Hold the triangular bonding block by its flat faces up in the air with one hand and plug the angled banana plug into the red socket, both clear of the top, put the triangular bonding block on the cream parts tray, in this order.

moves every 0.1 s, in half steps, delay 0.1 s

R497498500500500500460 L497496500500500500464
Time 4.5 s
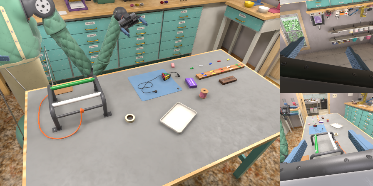C542 R373597396597513521523483404110e258698394 L498605501551508414582465545110e412711535

R506492505502496501460 L500502497506502500500
R519486514505488507460 L507510492511504499500
R540474530508478512469 L516522488523508498500
R561462542512468516500 L524534481535512499500
R579452553516458522500e620432450 L531544477545516500500
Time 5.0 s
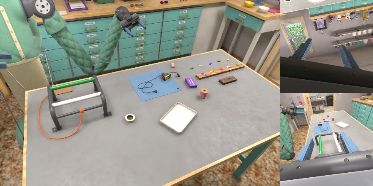C542 R380594400593518533535489407060e264694389 L500609499547518414583459537074e415710540

R586446559520454526500e636424459 L532548475551518499500
R591446563520454528500e639418467 L531550477554518499500
R595450564519458530500e639416480 L531548477555518498500
R599458562516466530500e630420494 L531546479555518498500
R601468561514474533500e619424503 L530544481555518498500
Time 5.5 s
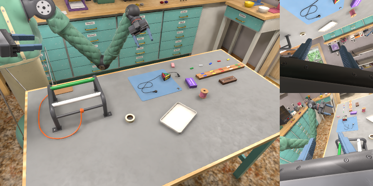C542 R405582415567529569567517428060e298674379 L510623492534556425586449501074e429699563

R605476562512480535500e614424512 L531544482557520499500
R608482562512484535500e606428521 L531544482555520500500
R609492558512494535500e594438529 L533542484554518499500
R612502557514504536500e585448534 L533542484555518498500
R613512556512512535500e576456537 L534540482555518498500
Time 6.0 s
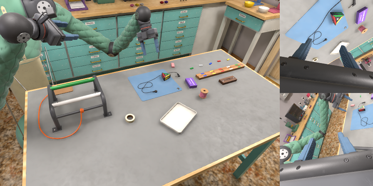C542 R434578431545538581566547442060e326655382 L519636487525587456582457462074e447678580

R613518556512516535500e571462540 L534540482552520498500
R610526553514524533500e564470542 L537540482552520498500
R613534553515530532500e552478540 L541542480552518498500
R614544552516540530500e534474519 L544544477552518498500e564402476
R611550546519546527500e525484519 L542544479547516498500e556414469
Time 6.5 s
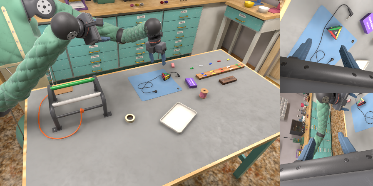C542 R465585445547541578537571440060e343645391 L530649482522597499573483433074e465652584

R603552540520550526500e521482513 L537536482535512499500e544434464
R593550539520546523500e522480514 L526526485523510498500e529458467
R574538530514538517500e525484519 L514512491513506498500e517478475
R550526522509526511500e521486518 Le510494482
R528512511506516505500e513486506
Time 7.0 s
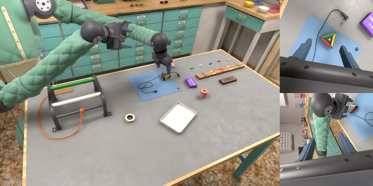C542 R490598456564542564498584446060e349640395 L538657478524594522566500425074e475635579

hold
R498500496500504500500
L498496499
hold
L500506503e501500496
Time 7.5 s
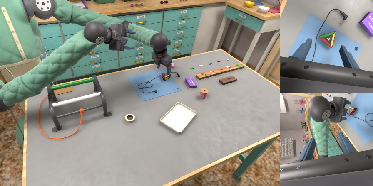C542 R493599456567542561494585448060e350638394 L538657478524595521566500425074e475635579

L503520508e505484504
L506536511e505470515
L511548512e505472512
L511548512e502492504
L508538509499502502500
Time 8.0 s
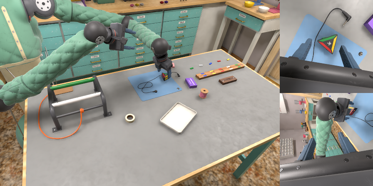C542 R493599456567542561494585448060e349638394 L540666480525595522566500425074e476628583

L503520505
L502504504
hold
hold
hold
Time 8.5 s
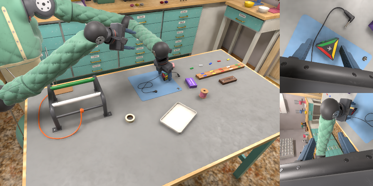C542 R493599456567542561494585448060e350638394 L542671481524595521566500425074e476628584

hold
L496496502
L494494500
L496492502
L496492502
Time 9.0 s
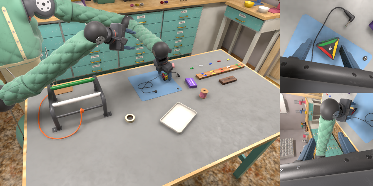C542 R493599456567542561494585448060e350638394 L541670481524595521566500424074e476628584

hold
hold
L499496502500500500460
L499496502500500500460
L496496502500500500460
L496496502500500500460
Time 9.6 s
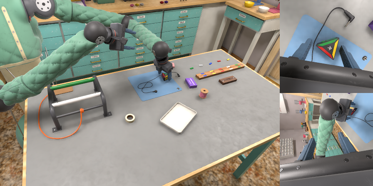C542 R493599456567542561494585448060e350638394 L541670481524595521566500424066e476628584

L496496502500500500490
L499496502500500500490
L499494502500500500490
L497480500
L496460502500500497500
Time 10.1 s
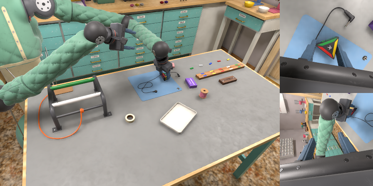C542 R493599456567542561494585448060e350638394 L541670481524595521565500424050e476628584

L493436499500510494500
L487416497498522493500
L481420491498538490500
L479438490497552485500
L478454489497558485500
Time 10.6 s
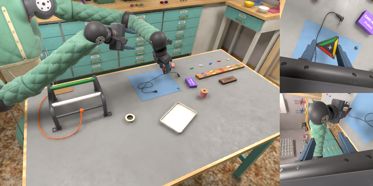C542 R493599456567542561494585448060e350638394 L539655480531594516553497415050e477620588

L481456489497558485500
L481458489496558483500
L481460489496558483500
L479460487496560483500
L479460487497560485500
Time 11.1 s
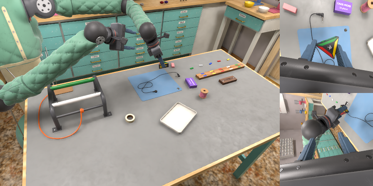C542 R493599456567542561494585448060e350638394 L535645476548588493503491400050e474598602

L479462490497560485500e477380530
L479464490496560483500
L481464489496560483500
L479466490496558486500
L478466489496560483500
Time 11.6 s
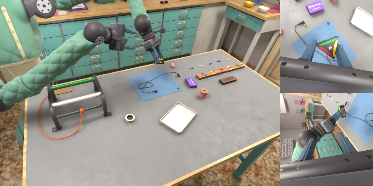C542 R493599456567542561494585448060e349638394 L530637473549580465450492414050e467564610

L477466490496560483500
L477466490497558485500
L478466492497556485500
L478468492496554486500
L477468493496552486500
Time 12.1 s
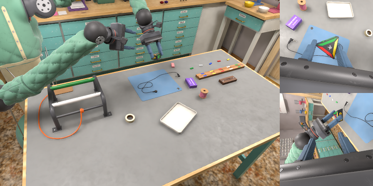C542 R493599456567542561494585448060e350638394 L524629470534573441413501451050e459549615

L475468492497552485500
L474468493497554485500
L473464492496558483500
L468462491496558483500
L465460491497558482500
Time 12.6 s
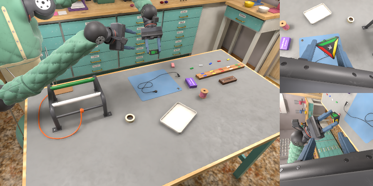C542 R493599456567542561494585448060e350638394 L519621468511568427401512497050e458559621

L466460494499558483500
L466458494497558485500
L467458495497554485500
L471462496498546487500
L476470497498534490500
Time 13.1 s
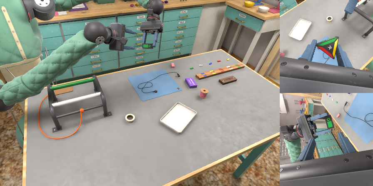C542 R493599456567542561494585448060e349638394 L511612466483567428415527545050e462571619

L483478498498522493500
hold
L496492502500504500500
hold
hold
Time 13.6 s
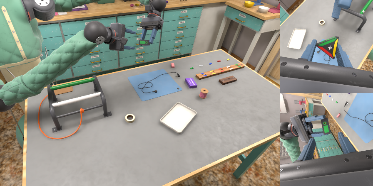C542 R493599456567542561494585448060e349638394 L508608466473567431426531559050e464574617

hold
R500498506
R511504515
R523514528e524488524 L496496502
R538524541e530470521
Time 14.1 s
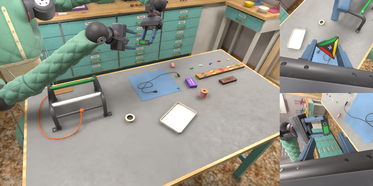C542 R495600458567542561494585448060e350638395 L508608466473567431426531559050e464574617

R544526546e533462520
R541524544500500500500e532458518
R535522536e530470523
R526514528
R515508519
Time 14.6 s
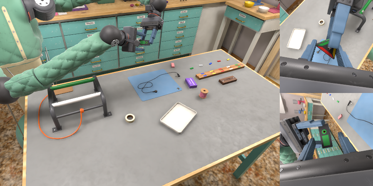C542 R506608468566542562494585448060e356630398 L508608466473567431426531559050e464574617

hold
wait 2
L497496500
L497496500
R495492503
hold
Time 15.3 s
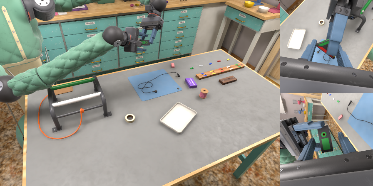C542 R508609470567542561494585448060e358630400 L508608466473567431426531559050e464574617

hold
hold
R494496500500496500500
R494498498500494503500
R495500496499494504500
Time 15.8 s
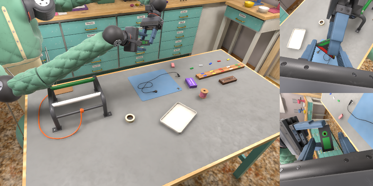C542 R507608470565543563494585448060e358630400 L508608466473567431426531559050e464574617

R497500497499494504500
hold
hold
hold
R496496499500500500460
R496496499500500500460
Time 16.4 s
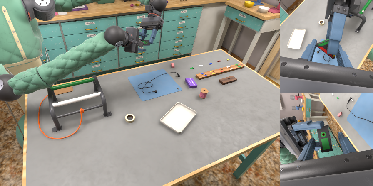C542 R507609469562544564494585447060e359629401 L508608466473567431426531559050e464574617

R496496502498500499460
R496496502498500499460
R497498500500500500500
hold
hold
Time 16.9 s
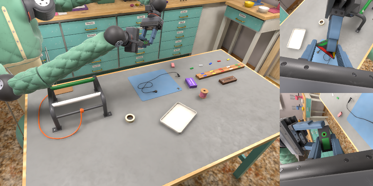C542 R507609469562544565494585447025e359628400 L508608466473567431426531559050e464574617

hold
hold
hold
L496494502500500500518
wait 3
L502492507
L509484521501498498500
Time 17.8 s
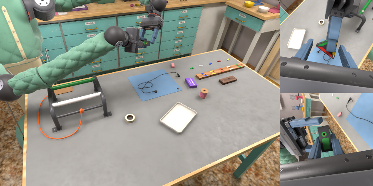C542 R507609469562544564494585447025e359629400 L508608466473567431426531559068e464574617

L521474540506494500500
L535464560509488502500
L556476564516480503500
L569508552526468504500
L579540534537458506500
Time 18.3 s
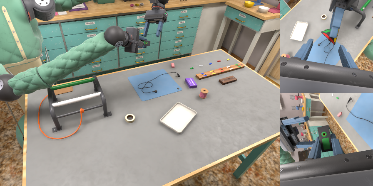C542 R507609469562544564494585447025e359629400 L516603477478571433421526555068e460569621

L578556520540454506500
R497498500 L572560512537456506500
L570562513540454506500
L566560515540454506500
L566560515539454504500
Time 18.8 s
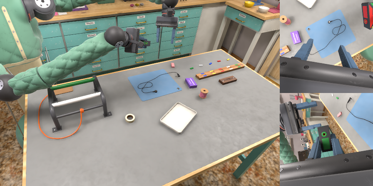C542 R507609469562544564494585447025e359629400 L536616483495589456404507526068e468577612

L568566516539454504500
L569572515539456504500
L562586514536460505500
R496494502 L553602512529468504500
L540610511521476503500
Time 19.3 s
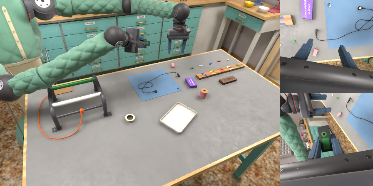C542 R507609469562544564494585447025e358629400 L555635487501599486401499488068e477601594

L531602511516484500500
L520586507511490499500
L515560505506494500500
L507536501503496500500
R497496500 L502512501
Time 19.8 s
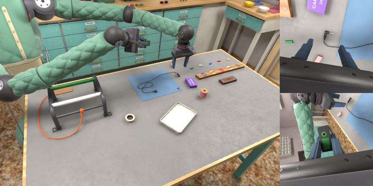C542 R507609469562544564494585447025e358629400 L563659489500600499403500474068e479612585

hold
hold
hold
L497516503500500500460
L497534503500502500460
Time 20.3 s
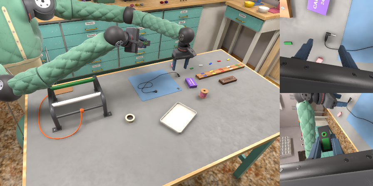C542 R507609469562544564494585447025e358629400 L563661489500600500404500473068e479613585

L497544503500502500460
L499538502501502498460
L497530503
L496518502
L497506503
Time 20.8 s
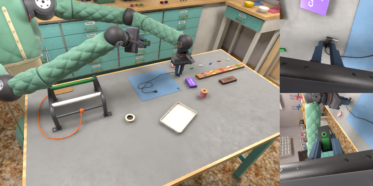C542 R507609469562544564494585447025e358629400 L564672489500600501403500475020e479615585

hold
hold
L497496500
hold
hold
L496496502500500500480
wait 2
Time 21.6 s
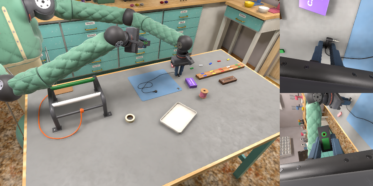C542 R507609469562544564494585447025e358629400 L563673489500600501403500475010e479616585

L499496502
L499492502
L499478502
L494456500498500499500
L481426497492500501500
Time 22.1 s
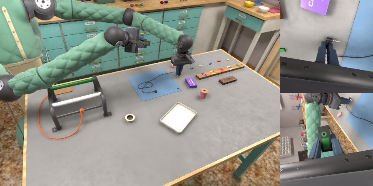C542 R507609469562544564494585447025e358629400 L564671489500600501403500475007e479616585

L461402493485498503500
L437392487476496503500e491454540
L418388482469494505500e484430558
L409392479464494508500
L405390478461494508500
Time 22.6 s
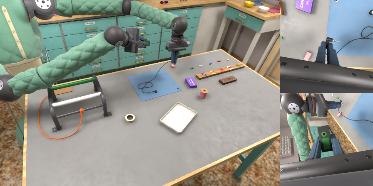C542 R507609469562544564494585447025e358628400 L550646486498598482404493472007e476601596

L406392477462494507500
L405390476462494507500
L405402476465494507500
L411418478471496506500e467444535
L428448482482498506500
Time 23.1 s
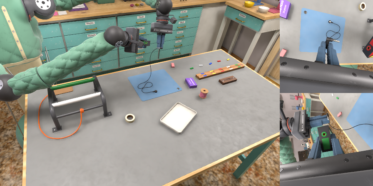C542 R507609469562544564494585447025e358628400 L526621480495588453406480471007e465569614

L449472485490500502500
L471488491496500502500
L487494497
hold
hold
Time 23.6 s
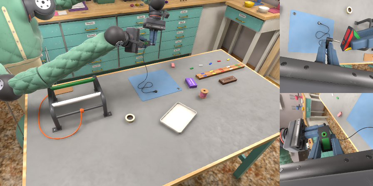C542 R507609469562544564494585447025e359629401 L517616477494585448407476472007e461563618

L496494502
hold
hold
L496496502
hold
R496496502
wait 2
L496496499
L491496495500500497500
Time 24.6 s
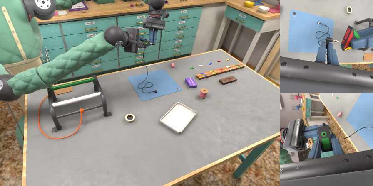C542 R507609469562544564494585447025e358629400 L517616477494585448407476472007e461563618

L487496494500498497500
L485494495
L487492497
L486492498
L486494498
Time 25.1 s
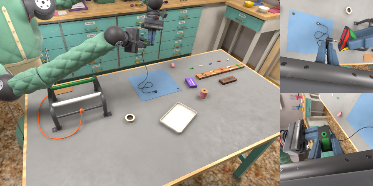C542 R507609469562544564494585447025e358629400 L515616476495585447407477471007e461562619

L486492498
L485492495501502498500
L483492496
L483492496498504499500
L484492497
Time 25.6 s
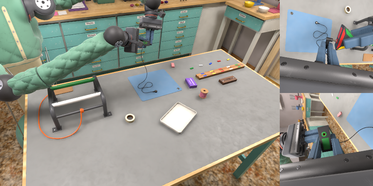C542 R507609469562545564494585447025e358629400 L512615475495585448407478471007e461562619

L483492496
L481492494498504499500
L478492494
L478492494500506500500
L478492494500506500500
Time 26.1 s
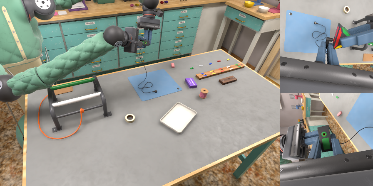C542 R506609469562545565494585447025e358629400 L510614474497585448406479472007e460561619

L477492493
L478492494
R497496503500500500500 L499498502499502502500
L499498502
R500498503
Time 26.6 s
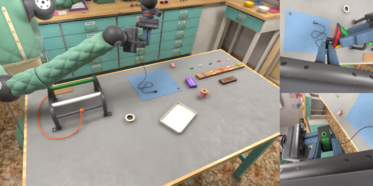C542 R505608468561545566494585447025e358629399 L509614474497586448406480473007e460561619

hold
hold
hold
L499496502499502502500
L502498501
hold
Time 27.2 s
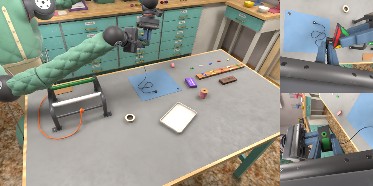C542 R506609468561545565494585447025e358629400 L509614474495585448406479473007e460562619

L500496503
L500496503
hold
hold
L496496502
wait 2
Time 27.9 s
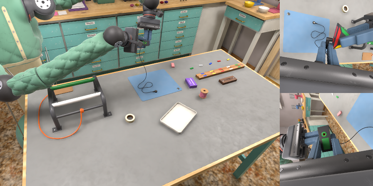C542 R506609469561545565494585447025e358629400 L510615474495585448406478474007e460562619

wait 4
L496496502
hold
L496496502500500500510
L497496500500500500506
hold
hold
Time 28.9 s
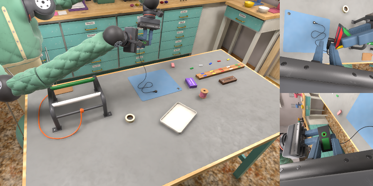C542 R505609468560545566494585447025e358629399 L510614474495585448406478473015e460562619

hold
L496492502
L495486506501500498500
L495478512
L497468516
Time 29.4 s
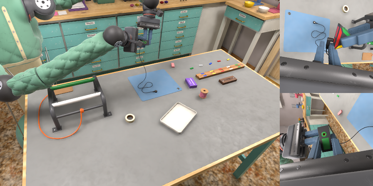C542 R506608469561544566495585448025e358629400 L510614475495585448406479473012e460561619

L497460521
L500456524
L504462522
L507478514
hold
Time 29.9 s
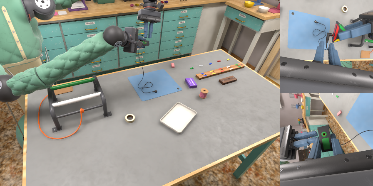C542 R506609468561545565494585447025e358629400 L511606480495585448406479473013e457557622

hold
hold
L496496502
L493488505496500499540
L488476508490498496540
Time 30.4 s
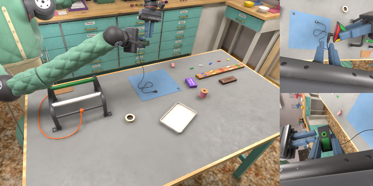C542 R506609468561545566494585447025e358629400 L511606480495585448406478473013e457557622

L479464509480494496540
L469458505467488492540
L467474490463486491500
R496494502 L471508464464488493500
L482536447473492495500
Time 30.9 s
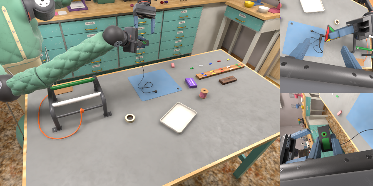C542 R505608469561545565494585447025e358629399 L506600479505570429407477471082e447552631

R501500498 L495544445
R498498499 L500536455
L499522467
L496508483
hold
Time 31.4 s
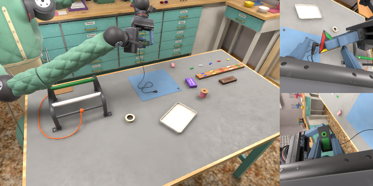C542 R506609468561545566494585447025e358629400 L505610468507564423408476471082e453557627

R495494503 L494496500
hold
hold
hold
L497496500
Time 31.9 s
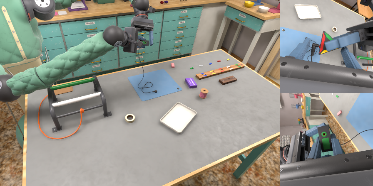C542 R506609469561545566494585447025e358629400 L505610467507564423407476471082e453557626

L497496500
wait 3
L497496500500500500460
L497496500500500500460
L497496500500500500460
L497496500500500500460
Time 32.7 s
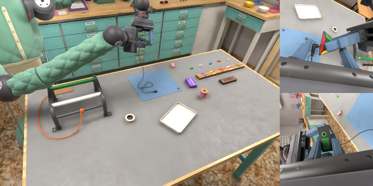C542 R506609469561545566494585447025e358629400 L505610467507564423408476471067e453558626

L499496502500500500460
L499496502500498500460
L499496502500498500460
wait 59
R496496502
hold
hold
L497496500
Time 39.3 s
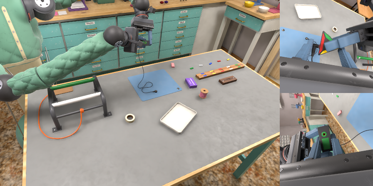C542 R506609469561545566494585447025e358628400 L505610467507564423408476471066e453558626

hold
hold
hold
hold
hold
R496496502500500500525
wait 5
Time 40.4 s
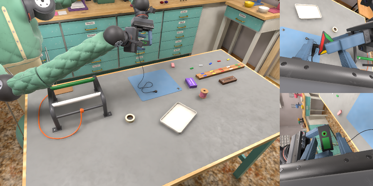C542 R506609469560545566494585447050e358628400 L505610467508564423408475470066e453557626

R492492493
R480484480
R463472463 L500500494501500498500
R445458444 L509508481504496498500
R434450432 L520524465507492501500
R431448427501500498500 L534540445513486503500
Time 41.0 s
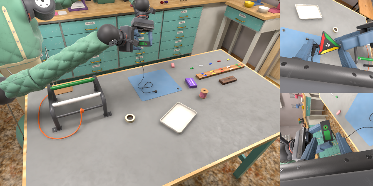C542 R499604462561545565494585447050e353628393 L506611465509565424408476469066e455558624

R440456438 L542548436516484503500
R460470460500500500500 L542546439514484502500
R474478478 L539542443514486502500
R481484491 L535536448514486502500
R487488494 L534540445514484502500
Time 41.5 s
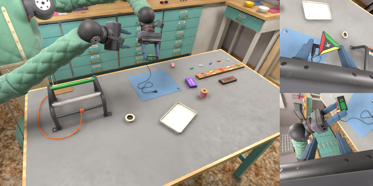C542 R487595448561544565494585448050e344626382 L517623450515574434413478456066e471583608

R493494496 L536540444514484499500
L538544435516484500500
L544550425519482503500
L551560414521480503500
L555564410523478501500
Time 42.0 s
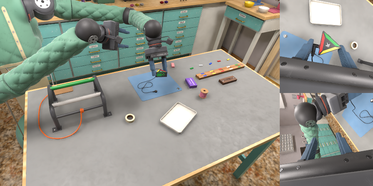C542 R486594447561544565494585448050e343626381 L528636434521583448421484441066e480617581

R496496502 L555562412523478501500
L553560411521480503500
L552556413520482501500
L548554420516484500500e489536350
L539544433511488499500
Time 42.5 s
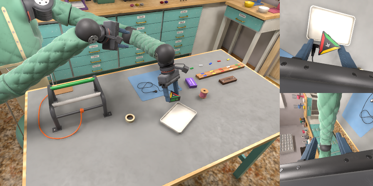C542 R486594447561544565494585448050e343626381 L543654411525592470433494426066e482632541

L529532451508492499500
R497496503 L519514469507494498500
L507502485
hold
R496496502
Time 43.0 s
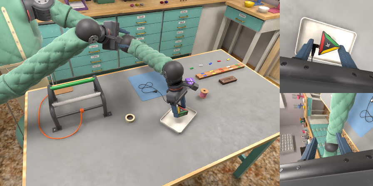C542 R486594447561544565494585448050e343626381 L550663399527594479439500421066e480635523

hold
hold
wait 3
R496496502
L497494503
hold
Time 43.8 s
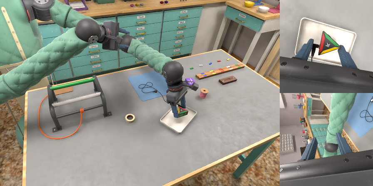C542 R486594447561544565494585448050e343626381 L550663399527594479439500421066e480635523

hold
L497494500
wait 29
L496508502
L494522500
L496528499
L496526499
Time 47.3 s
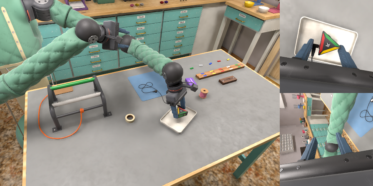C542 R486594447561544565494585448050e343626381 L550665399527594479439500421066e480636523

L496518499
L494510500
L496502502
hold
hold
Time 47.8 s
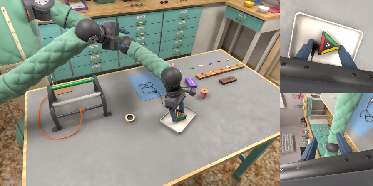C542 R486594447561544565494585448050e343626381 L549670399527594479439500421066e479638523

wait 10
L497498500
L497502500
L496496502
L497496500
hold
hold
hold
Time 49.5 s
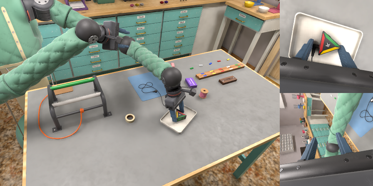C542 R486594447561544565494585448050e343626381 L549670399527594479439500421066e479638523

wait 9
L497496500500500500510
hold
hold
hold
L499492502
L495484503
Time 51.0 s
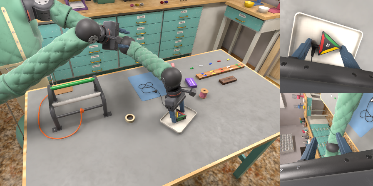C542 R486594447561544565494585448050e343626381 L549670399527594479439500421076e479638523

L491470508
L484452512
L478434516
L471416518
L470406519
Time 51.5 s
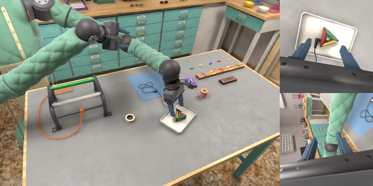C542 R486594447561544565494585448050e343626381 L546660401527594479439500421076e480636526

L470406522
L472416520
L477432517
L482450511e505482494
L489474506e502490491
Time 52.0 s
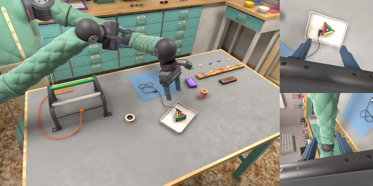C542 R486594447561544565494585448050e343626381 L540640406527594479439500421076e483630529

L495488503
hold
L497496500
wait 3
L496494499
hold
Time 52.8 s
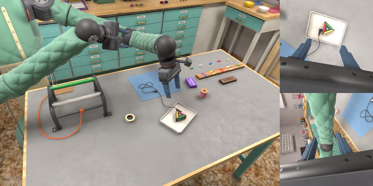C542 R486594447561544565494585448050e343626381 L539638406527594479439500421076e483628530

hold
L496496502
hold
hold
L497496500
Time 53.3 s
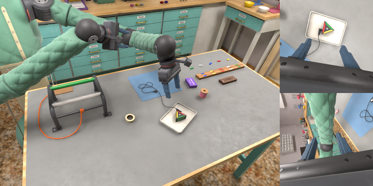C542 R486594447561544565494585448050e343626381 L539638406527594479439500421076e483628530

hold
hold
hold
hold
hold
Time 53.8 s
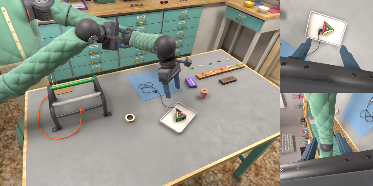C542 R486594447561544565494585448050e343626381 L539638406527594479439500421076e483628530

done
